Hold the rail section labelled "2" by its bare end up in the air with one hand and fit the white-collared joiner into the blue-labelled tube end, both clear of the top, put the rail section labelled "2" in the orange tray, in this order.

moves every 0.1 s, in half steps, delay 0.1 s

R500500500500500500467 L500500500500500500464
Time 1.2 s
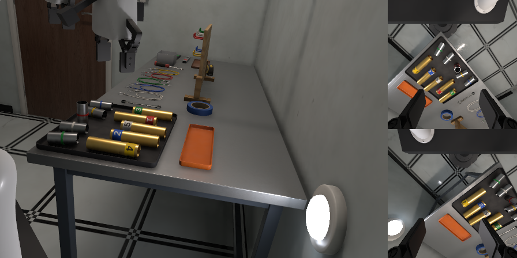C525 R463539400500600500431500573088e449492296 L411530459500600500431500573089e308490459

R502506507500504500500 L500502500500496500500
R504518517500508500500 L500508500498492499500
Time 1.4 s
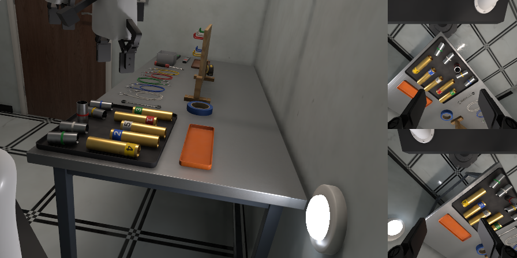C525 R463539400500600500432500573072e449492296 L411530459500600500431500572074e308490459

R511540537500518500500 L498516499496482499500
R515562557500526500500 L498526499493472496500
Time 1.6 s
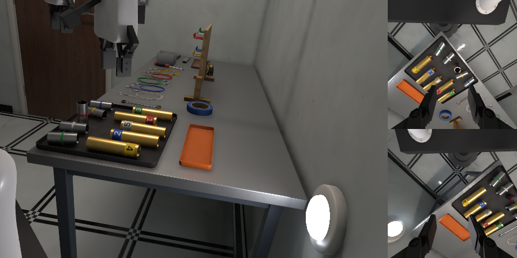C525 R464542403500600500435500576056e448491299 L411532459500600499427501569053e307490459

R518578572500534500500 L501532498493464496500
R521586579500538500500 L500536500491460495500
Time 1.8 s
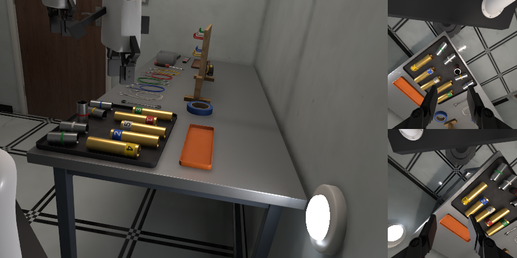C525 R465549410500600499444500583056e446488305 L411535459502600496420504559053e305491459

R522588583501540498500 L500536497490460497500
R524590584503542500500 L498538499488460495500
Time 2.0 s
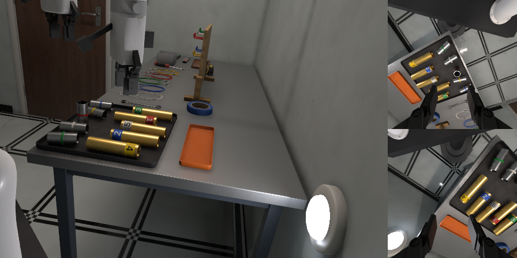C525 R468560420500600499459501591056e444487314 L411539459504600493411507545053e304491459

R521590585503540500500 L500538500491460495500
R524588584503540500500 L500538497491460495500
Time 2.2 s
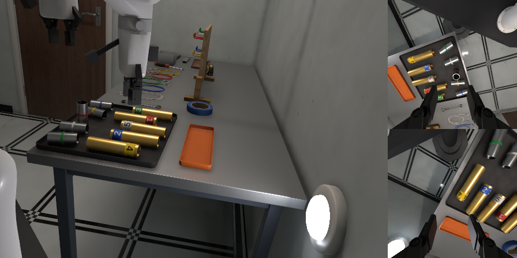C525 R470566426500600499468501595056e442486324 L411542459506599491407509535053e302492458

R523590586503540500500 L500536497491458495500
R521588585503540500500 L498536499491458495500
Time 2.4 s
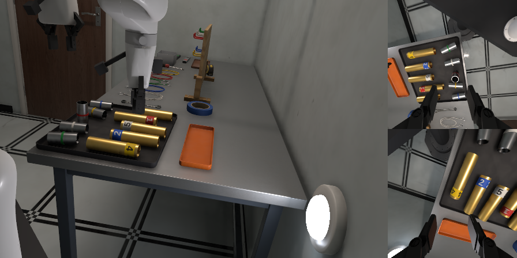C525 R472577436500600499484501599056e440488336 L411546459509599488402511518053e299492458

R524584582503540500500 L500536497491460495500
R519580575501536498500 L500538500490460497500
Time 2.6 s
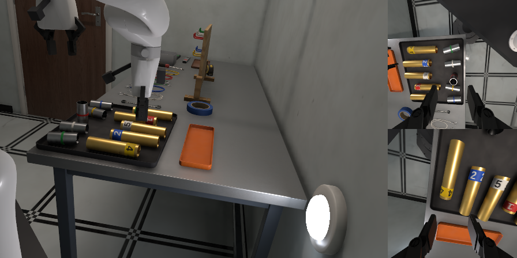C525 R474583442500600499494501600056e439491346 L411549459512599488401513508053e297493457

R516562560503528500500 L501536498488460495500
R509540539503518500500 L500538497491460495500
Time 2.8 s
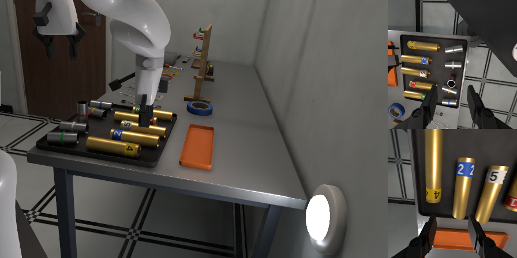C525 R476590448500600499505501600056e438494355 L411553458514598486401513493053e296493456

R505516519 L500536500491458495500
L500538497491458495500
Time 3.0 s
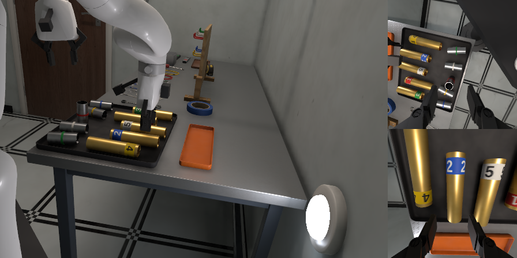C525 R476592450500600499509501600056e438496357 L411556458518597485403515479053e294494455

L500538500491458495500e479508493
R500500500 L498536499491460495500
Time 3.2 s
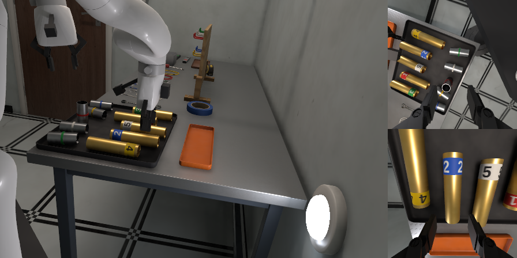C525 R476592450500600500508500600056e438496357 L411560458521597485407515465053e292494454

L500536500491460495500
L500538500491460495500
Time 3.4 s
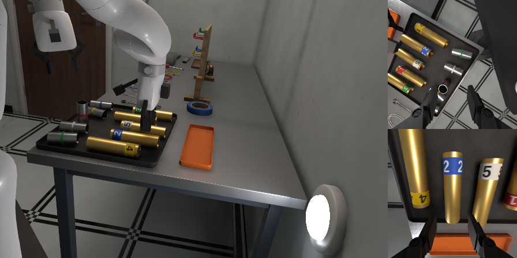C525 R476592451500600500508500600056e438496357 L411564458525596485413515453053e291495453

L501538498491460495500
L500536500491458495500
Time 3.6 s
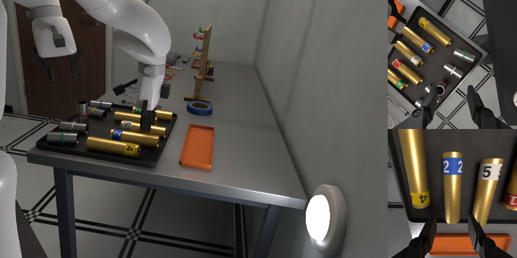C525 R476592451500600500508500600056e438496357 L411567458528595486421514441053e290495452

L500536497491458495500
L498538499491458495500
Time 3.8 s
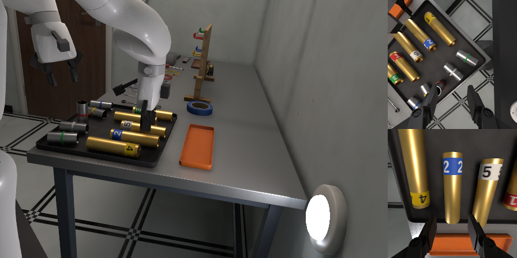C525 R476592451500600500508500600056e438496357 L411571458531594487430513430053e289495450

L500536500491460495500
L500536500491460495500
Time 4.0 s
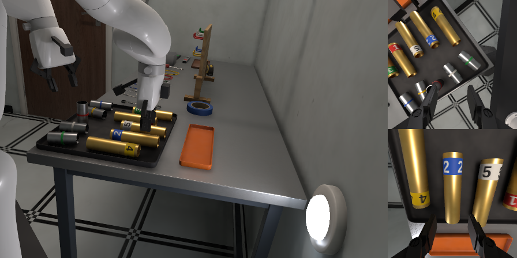C525 R476592451500600500508500600056e438496357 L411574458534593488441512420053e288495448

L500538500491460495500
L498540499491460495500
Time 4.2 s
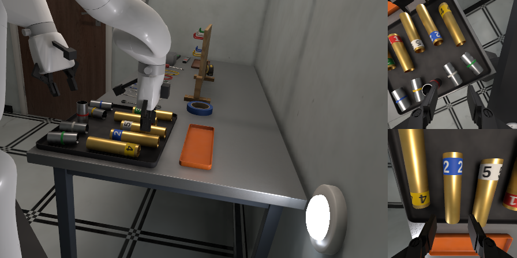C525 R476592451500600500508500600056e438496357 L411578458537593490452510413053e289495446

L500538500491458495500
L500536497491458495500
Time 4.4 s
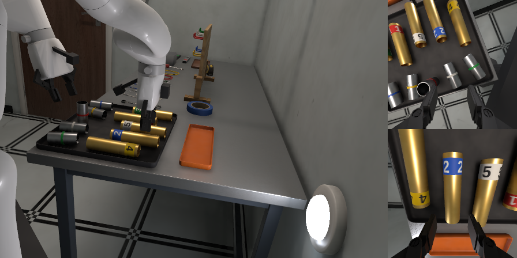C525 R476592451500600500508500600056e438496357 L411582458539592492465507407053e289495444

L500536500491460495500
L499536502491460495500
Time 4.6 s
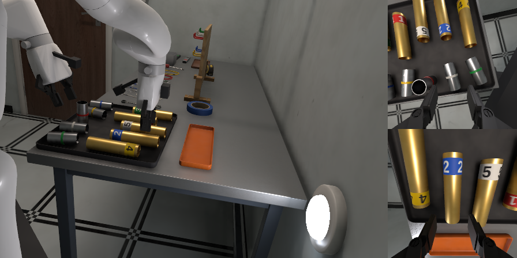C525 R476592451500600500508500600056e438496357 L411586458542591496482504402053e291494442

L500532500493464496500
L500526500494472498500
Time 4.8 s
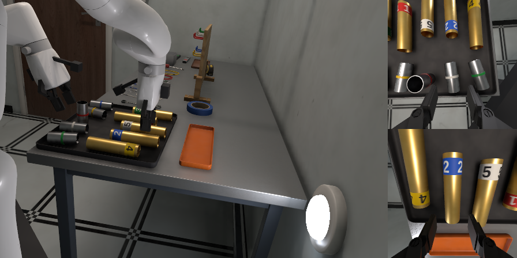C525 R476592451500600500508500600056e438496357 L411589458543590499494501400053e293493441

L500518500497482497500
hold
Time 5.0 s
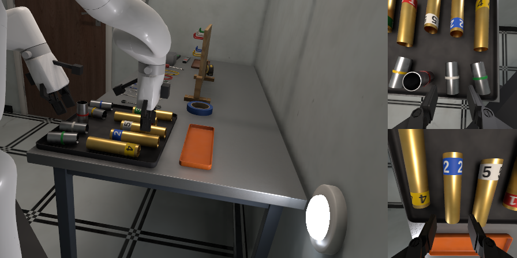C525 R476592451500600500508500600056e438496357 L411591458543590500499500400053e294492440

L498502499498496499500
L500500500
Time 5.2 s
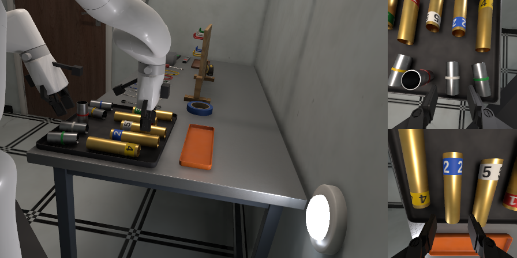C525 R476592451500600500508500600056e438496357 L411591458544590500500500400053e294492440

L500500500500500500500
hold
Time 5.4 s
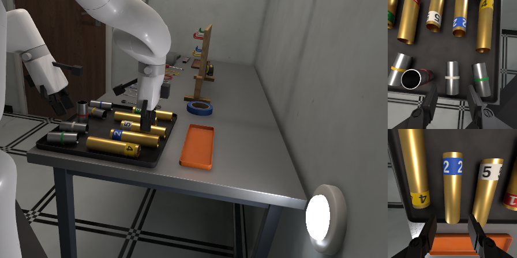C525 R476592451500600500508500600056e438496357 L411591458544590500500500400053e294492440

hold
hold
R500512500 L500512500
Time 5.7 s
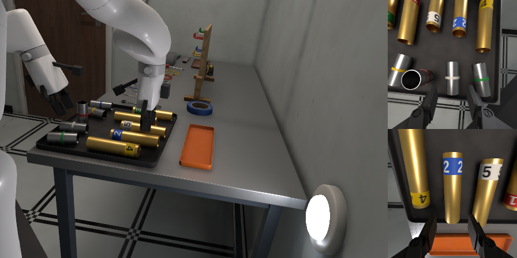C525 R476592451500600500508500600056e438496357 L411591458544590500500500400053e294492440

R500526500 L498526499
R500550497e493512521 L497550497
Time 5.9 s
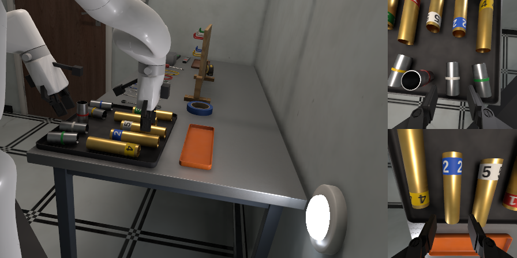C525 R476594451500600500508500600056e438496358 L411593458543590500500500400053e296491440

R500560500e491516526 L498560499
R500560500 L500562500
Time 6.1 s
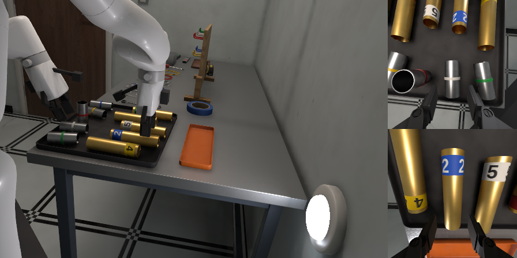C525 R476600451500600500508500600056e437497360 L411599457543590500500500400053e302489442

R500550500 L500550500
R499530502 L500530500
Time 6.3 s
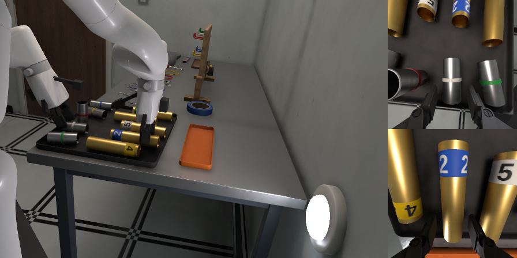C525 R476606451500600500508500600056e437499363 L411605457543590500500500400053e309488444

R497516500 L499516502
R500504500
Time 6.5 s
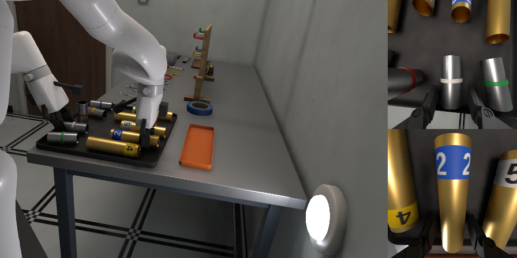C525 R476607451500600500508500600056e437499364 L411606458544590500500500400053e311487445

hold
hold
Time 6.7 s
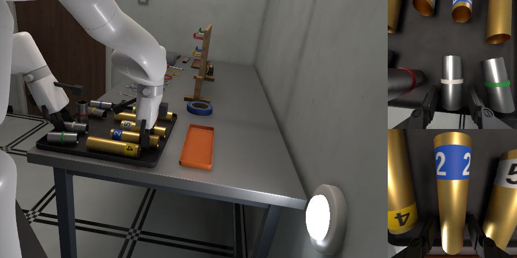C525 R476607451500600500508500600056e437499363 L411606458544590500500500400053e312487446

R500500500500500500460 L500500500500500500460
R500500500500500500460 L500500500500500500460
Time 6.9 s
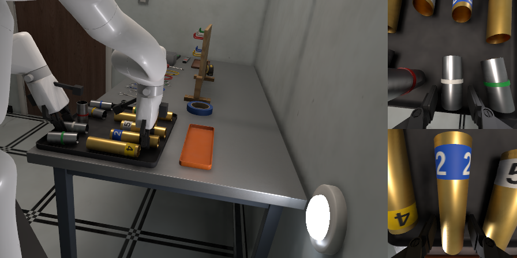C525 R476607451500600500508500600051e437499363 L411606458544590500500500400049e312487446

R500500500500500500460 L500500500500500500460
R500500500500500500463 L500500500500500500465
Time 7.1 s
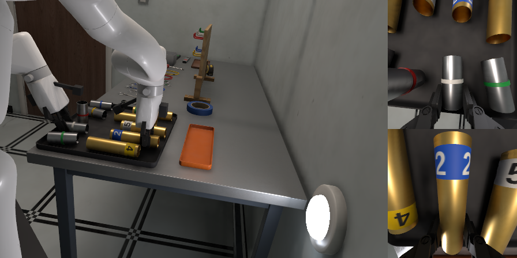C525 R476607451500600500508500600037e437499363 L411606458544590500500500400035e312487445

hold
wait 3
R500488500 L500486500
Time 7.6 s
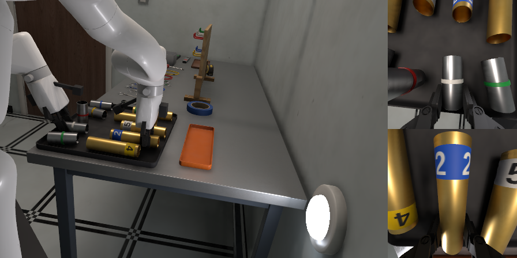C525 R476607451500600500508500600037e437499363 L411606458544590500500500400035e312487445

R501470498 L501470498
R501442498499502502500 L506444499501502498500
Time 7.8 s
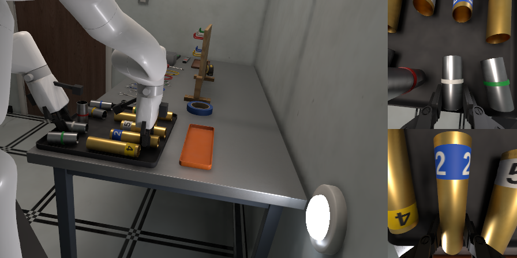C525 R476604450500600500508500600037e437499362 L411602457544590500500500400035e308488444

R507424495496504502500 L513428500503506500500
R516422484489512504500 L534422502507514498500
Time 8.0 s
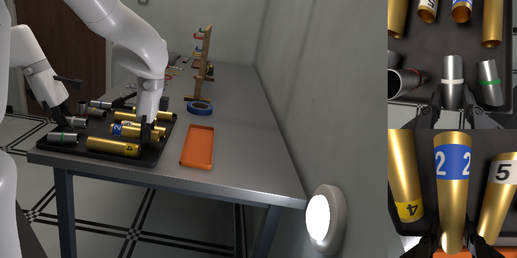C525 R476598450500600499510501600037e437497360 L412597458544590500498501400035e301490442

R526428475483518504500 L557428500513522497500
R535438464476526507500 L578440499515530497500
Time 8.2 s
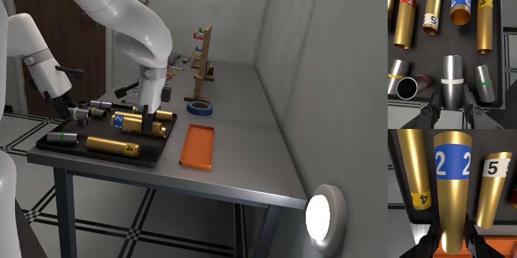C525 R478591448499600495515505599037e438496358 L416590458545589500492505400035e300490441

R540444458472530508500 L588446500519534495500
R542448455471532510500 L592452501519536495500
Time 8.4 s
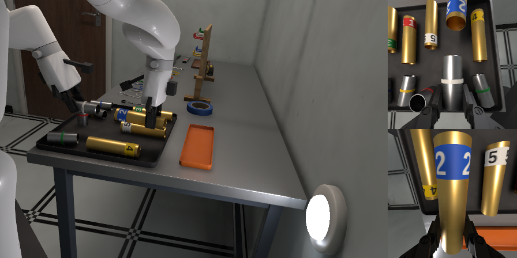C525 R482586444496599487524514596037e440497359 L425585458546589501481511403035e306488443

R542452455471530510500 L591452500521536494500
R535456461475526508500 L588454500518532494500
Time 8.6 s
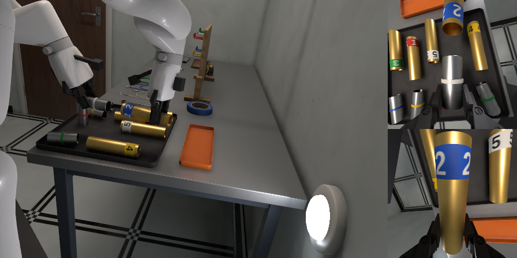C525 R486581439491597479533523591037e442498361 L434580458547588501469518407035e312487444

R529464467476522507500e513524531 L579462498515526494500
R519478480483514504500 L562474494511518496500
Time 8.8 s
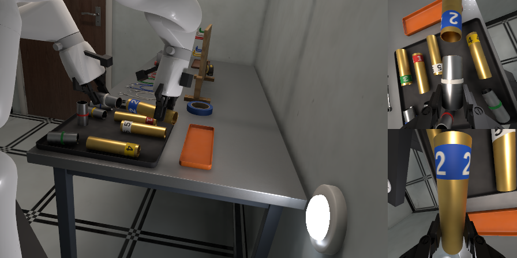C525 R490577435486595471541532585037e443500364 L444576458549587501459524412035e318486444

R509490492 L542486490
L522496492501504498500
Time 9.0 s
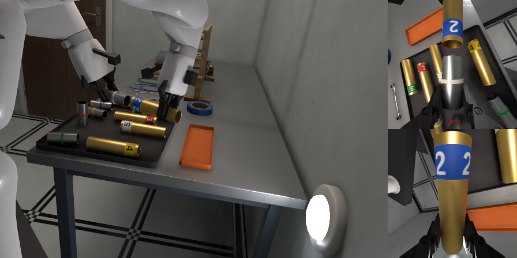C525 R490576435485594469542534584037e444501366 L447575457549587502457526413035e322486444

R501500498500502500500 L511498496
hold
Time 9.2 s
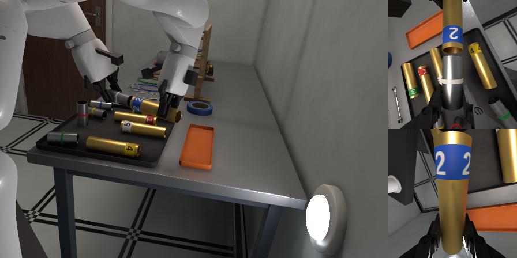C525 R490576435485594469542534584037e444501366 L448575456550587501457526414035e323486444

hold
hold
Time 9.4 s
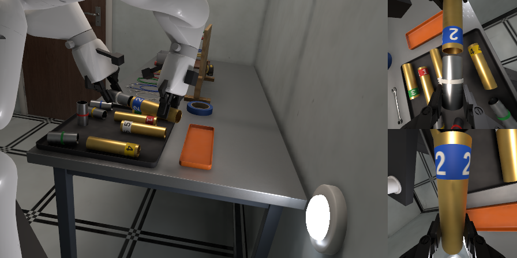C525 R490576435485594470542534584037e444501365 L448575456550587501457526414035e323486444

hold
L501500498
L505500497
L511502493
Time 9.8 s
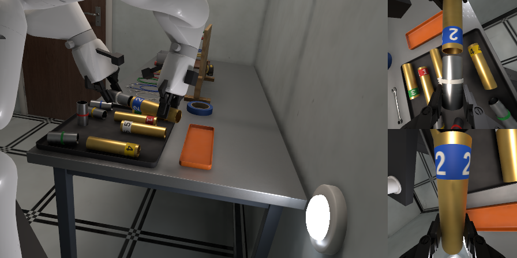C525 R490576435485594470542534584037e444501365 L448575456550587501457526414035e323486444

L514500493500500497500
L514502493
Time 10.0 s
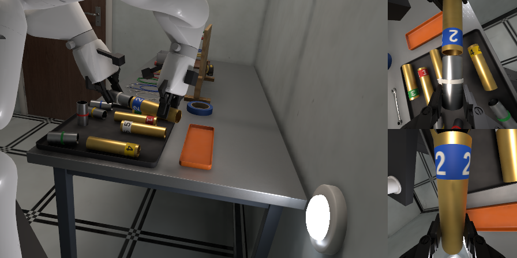C525 R490576435485594469542534584037e444501365 L449575455550587501457526414035e325486444

L515500491
L520498488
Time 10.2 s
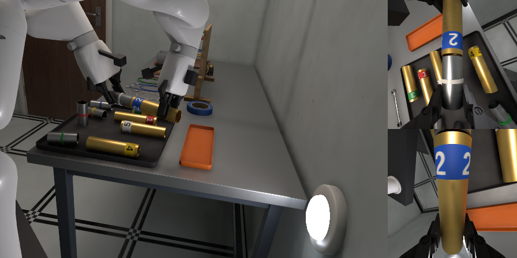C525 R490576435485594470542534584037e444501365 L451575455551586501457526413035e326486443

R499498502500500503500 L526498485
L530498486
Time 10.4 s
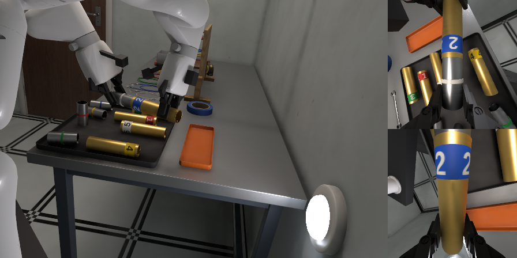C525 R490576435485594470542534584037e444501366 L453575454551586501457526413035e328486443

L529500487
L526500488
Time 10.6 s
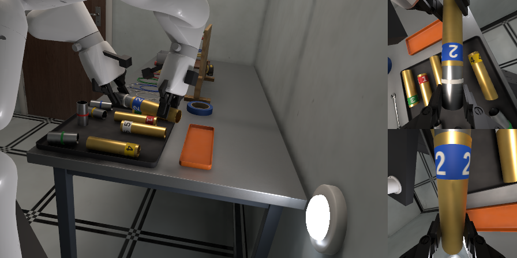C525 R490576435484594469542534584037e444501366 L456575452551586501457526413035e331487443

L519500490
L515500491
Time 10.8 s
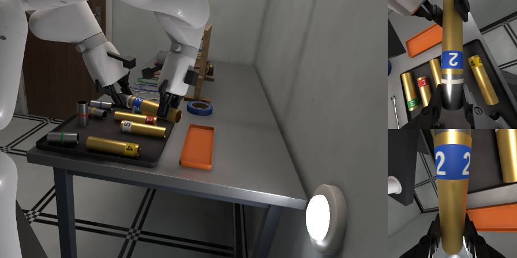C525 R490576435485594469542534584037e444501366 L458575451550586501457526413035e333487442

L509500495
L505498497
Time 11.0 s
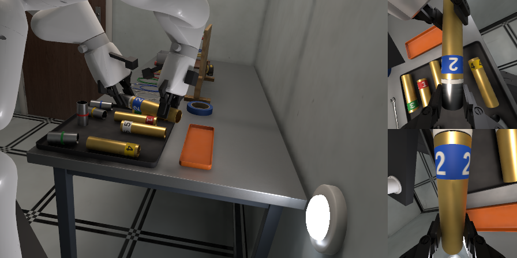C525 R491576435485594469542534584037e444501366 L459575451550586501457526413035e333487442

hold
hold
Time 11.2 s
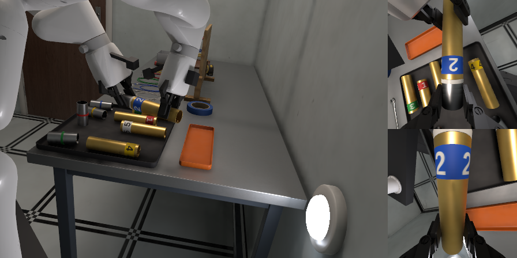C525 R491576435485594469542534584037e444501366 L459575450550586501457526414035e333487442

L503500497500500500520
hold
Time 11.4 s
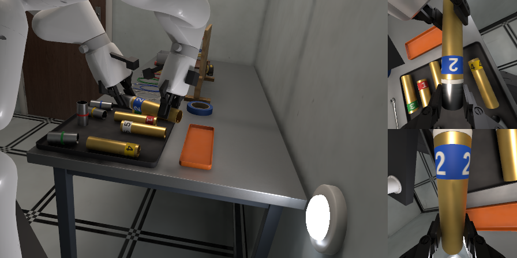C525 R490576435485594469542534584037e444501366 L460575450551586501457526414042e334487442

L501500498
hold
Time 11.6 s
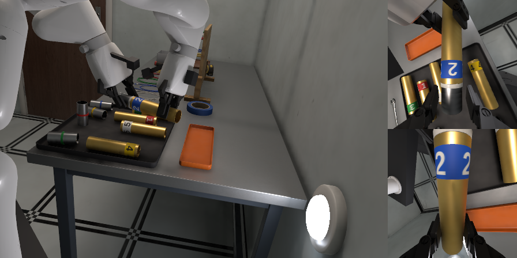C525 R490576435485594469542534584037e444501366 L460575450550586501457526414055e334487442

hold
hold
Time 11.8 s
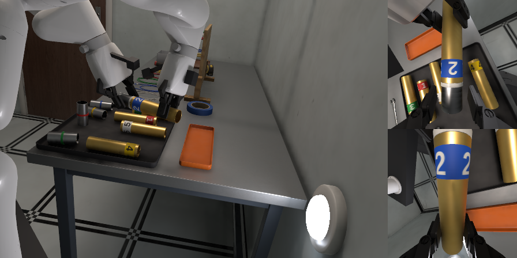C525 R490576435485594469542534584037e444501366 L460575450550586501457526414055e334487442

L493498502
L483492504
R502498501502502501500 L466476513500500500534
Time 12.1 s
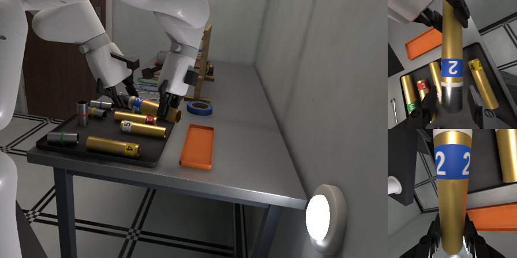C525 R490576435485594469542534584037e444501366 L458574450550586501457526414055e332487442

R506500502503506500500 L445458522
R512500505506512499500 L429438530
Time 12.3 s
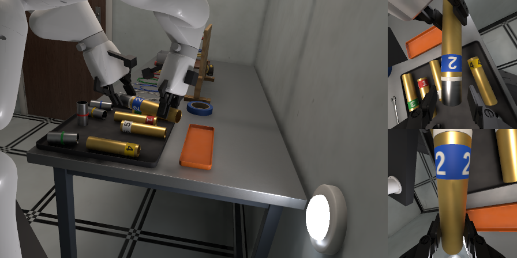C525 R490576435484594470543534584037e444501366 L456572452550586501457526414062e326486443

R518502510508520499500 L422428532
R525502513511530499500 L428428531
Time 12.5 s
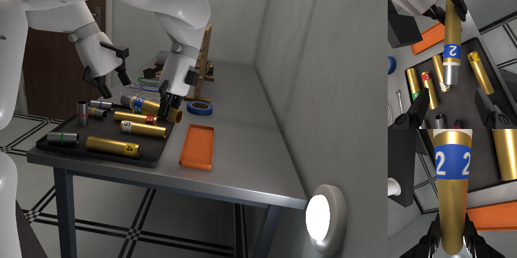C525 R492576436484595473549532581037e444501366 L447564455551586501457526414089e316487444

R531506515514536499500 L439438530
R533506517515538497500 L461458519
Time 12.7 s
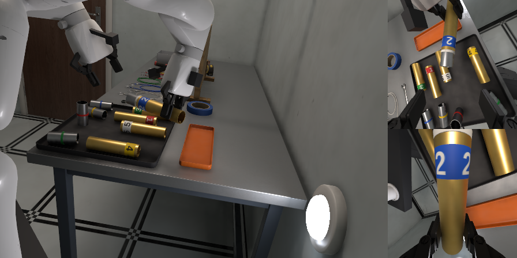C525 R494577437482596477556529577037e446501365 L441559458551586501457527414089e307488444

R534504518515538497500 L480478509
R534504518515540497500 L493492505
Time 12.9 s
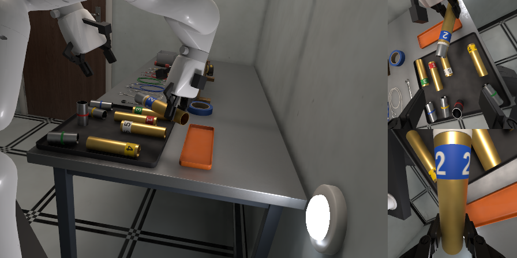C525 R498578438481597484566525571037e446501365 L438555460551586501457526414089e304489444

R534506518515540497500
R534506515515540497500
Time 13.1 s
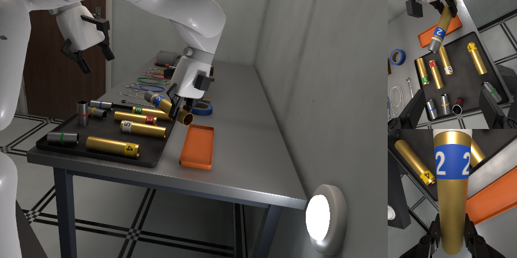C525 R502579441480598493578520560037e447501364 L437554460551586501457526414089e304489444

R534504518517538496500
R533510517514540496500
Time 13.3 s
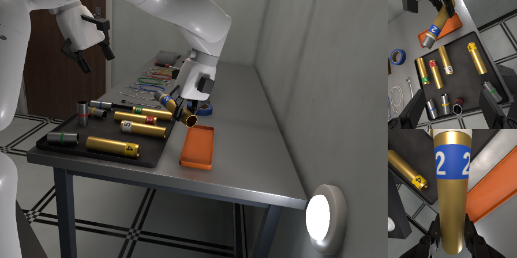C525 R504579442481598498583517552037e447500363 L437555460550586501457526413089e304489444

R531516515511540493500
R528526513506540492500e488502505
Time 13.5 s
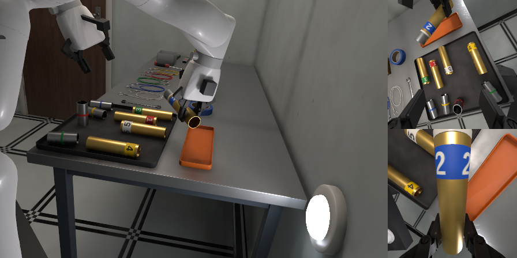C525 R507580444483598504590514541037e447500363 L438555460550586501457526414089e304489444

R525532513505538491500
R524540512502540488500
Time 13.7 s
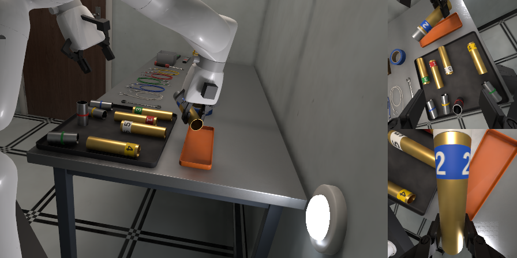C525 R511584445487599509596510525037e446501364 L438555460550586501457526414089e304489444

R525540510499540489500
R524540509499538489500
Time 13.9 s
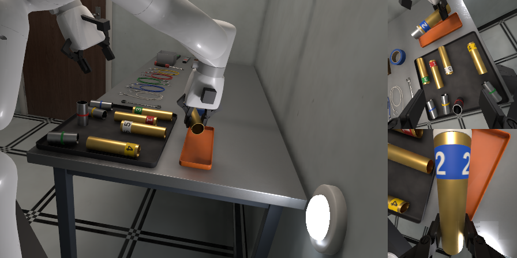C525 R513588446493599509599506512037e445502366 L438555460550586501457526414089e304489444

R521534509500534490500
R515528507501526493500
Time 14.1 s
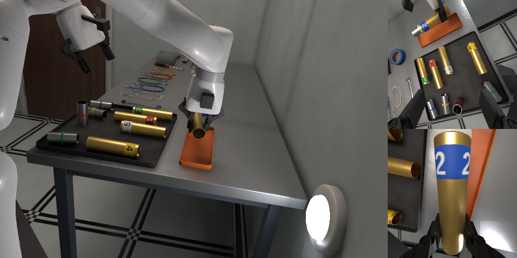C525 R515591447496600509600504502037e444503368 L438555460550586501457526414089e304489444

R511518506502518494500
R507510504501510496500
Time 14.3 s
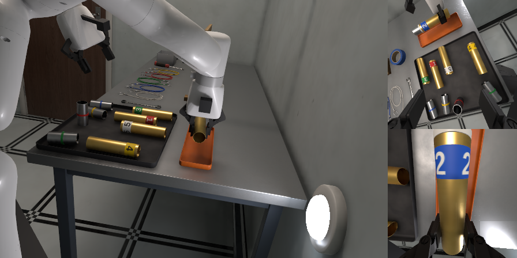C525 R517594447499600509600501493037e444505370 L438555460550586501457526414089e304489444

hold
hold
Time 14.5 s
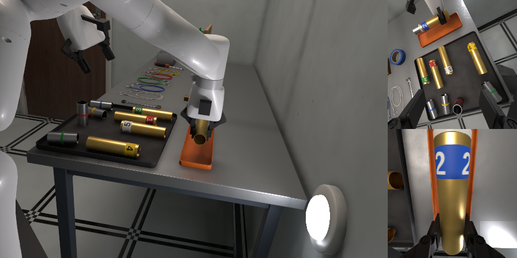C525 R517595448501600509600500491037e444505370 L438555460550586501457526414089e304489444

R500498500503500500500
hold
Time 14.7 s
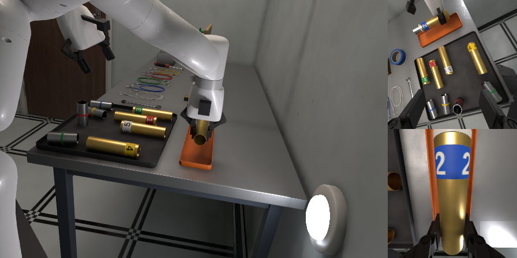C525 R517595448501600509600500491037e443505370 L438555460550586501457526414089e304489444

hold
R499504502500500500500
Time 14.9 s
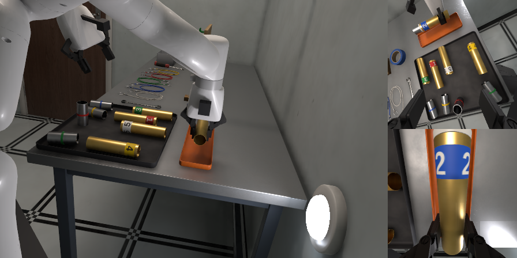C525 R517595448501600510600500491037e443505370 L438555460550586501457526414089e304489444

R500514500
R500530500497500500500
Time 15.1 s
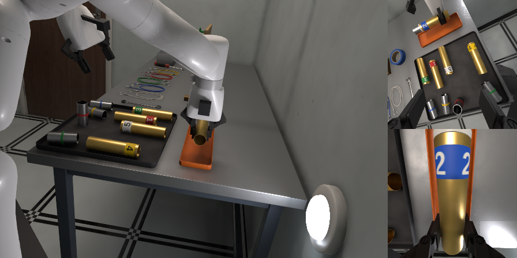C525 R517596448501600509600500491037e444505370 L438555460550586501457526414089e304489444

R501542498494500501500
R500546500493500499500
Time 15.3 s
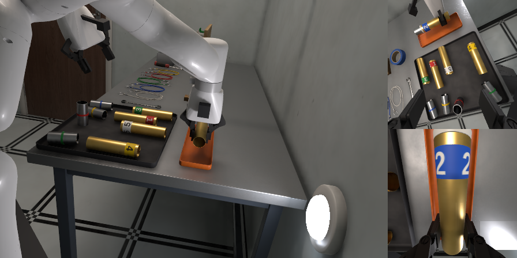C525 R517599448501600508600500490037e444507372 L438555460550586501457526414089e304489444

R500544500494500501500e500526526
R500530500497500500500e499522520
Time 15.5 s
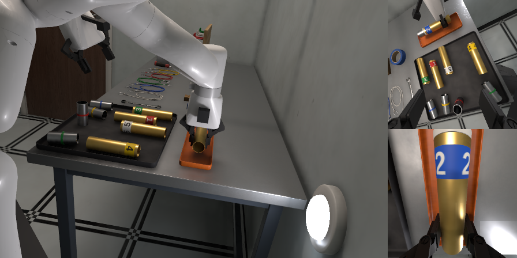C525 R517604447501600504600500490037e444509375 L438555460550586501457526414089e304489444

R500518503497500500500e501514514
R500506503
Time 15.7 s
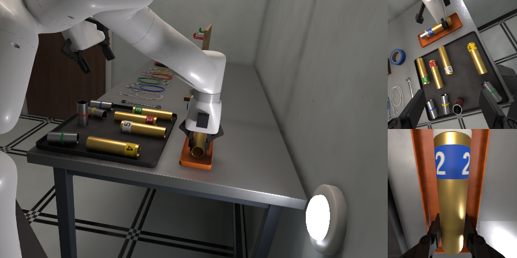C525 R517607447500600503600500491037e444511376 L438555460550586501457526414089e304489444

R502502504
R500502503500500500500
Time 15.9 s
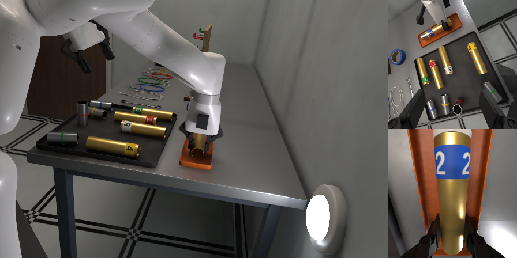C525 R517607448500600502600500490037e444512377 L438555460550586501457526414089e304489444

hold
hold
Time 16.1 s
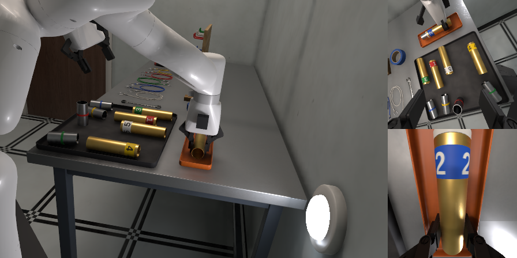C525 R517607448500600502600500490037e444512377 L438555460550586501457526414089e304489444

hold
R497504500499500502514
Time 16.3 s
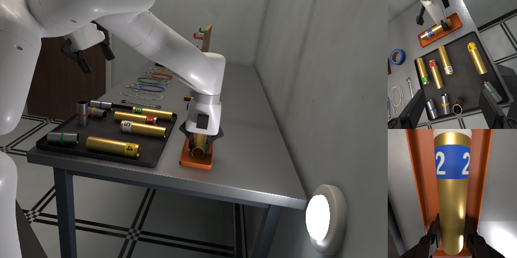C525 R517607448500600502600500490037e444512377 L438555460550586501457526414089e304489444

hold
hold
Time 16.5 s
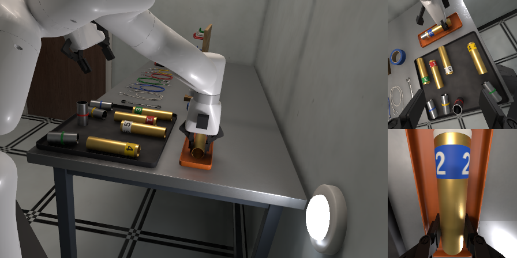C525 R517607448500600501600500490046e445512377 L438555460550586501457526414089e304489444

R503500500
R503496500
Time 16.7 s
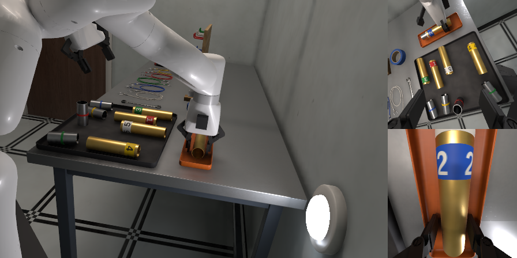C525 R517608448500600501600500490051e445512377 L438555460550586501457526414089e304489444

R500490500
R500474500500500500538
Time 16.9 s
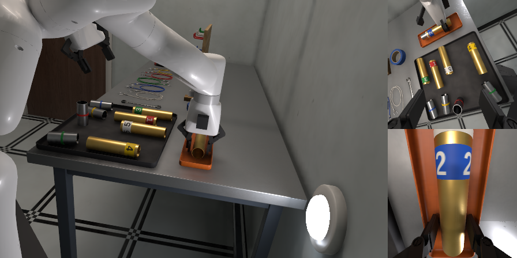C525 R517607448500600501600500490051e445512377 L438555460550586501457526414089e304489444

R500452500
R502430501
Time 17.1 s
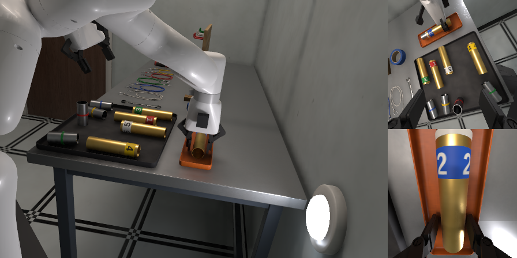C525 R517605448500600501600500490058e445511376 L438555460550586501457526414089e304489444

R500414500
R500408500
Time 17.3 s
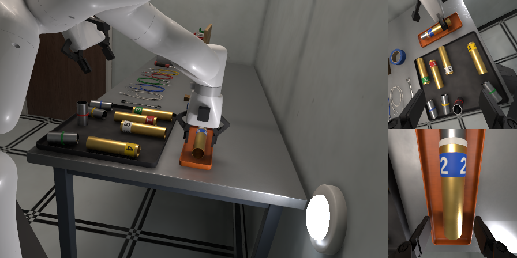C525 R517595449500600501600500490089e445508373 L438555460550586501457526414089e304489444

R498406499
R500418500e499486486
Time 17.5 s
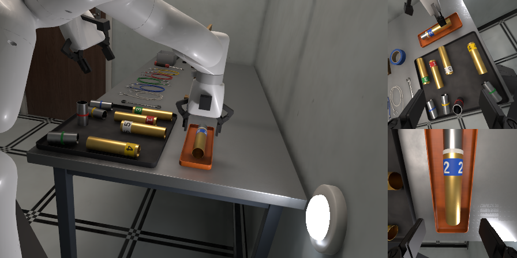C525 R517586448500600502600500490089e445506371 L438555460550586501457526414089e304489444

R500440500
R500468500
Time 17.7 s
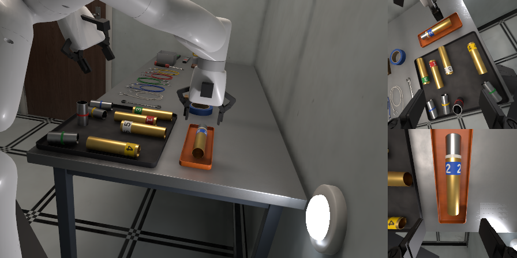C525 R517580448500600502600500490089e444505370 L438555460550586501457526414089e304489444

R500486500
hold
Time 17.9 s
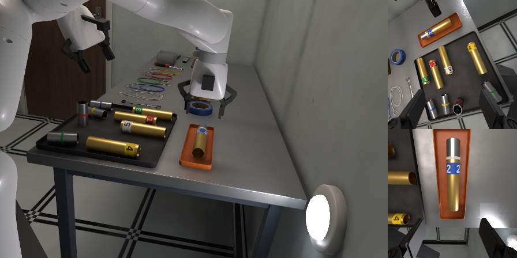C525 R517578448500600501600500490089e445505370 L438555460550586501457526414089e304489444

hold
hold
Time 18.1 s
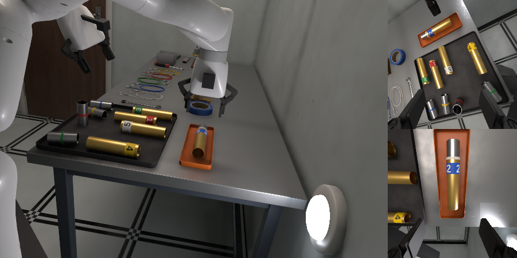C525 R517578448500600501600500490089e445505370 L438555460550586501457526414089e304489444

hold
hold
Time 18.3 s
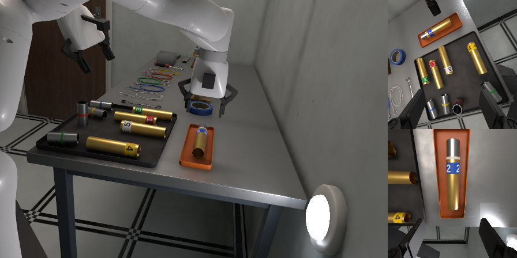C525 R517578448500600501600500490089e445505370 L438555460550586501457526414089e304489444

hold
hold
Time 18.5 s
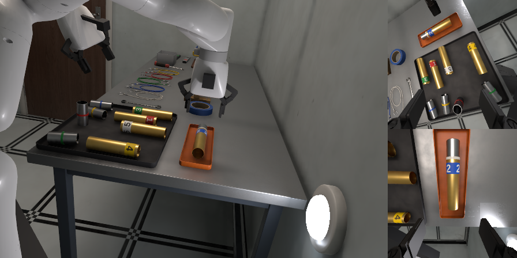C525 R517578448500600501600500490089e445505370 L438555460550586501457526414089e304489444

hold
hold
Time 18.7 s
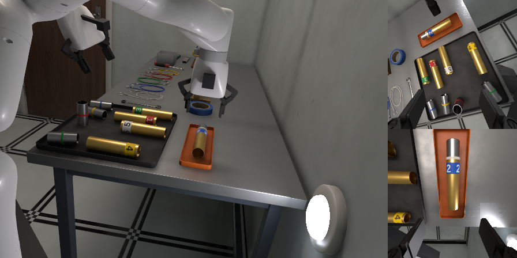C525 R517578448500600501600500490089e445505370 L438555460550586501457526414089e304489444

hold
hold
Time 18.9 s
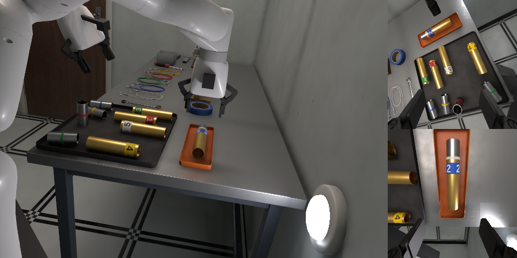C525 R517578448500600501600500490089e445505370 L438555460550586501457526414089e304489444

done
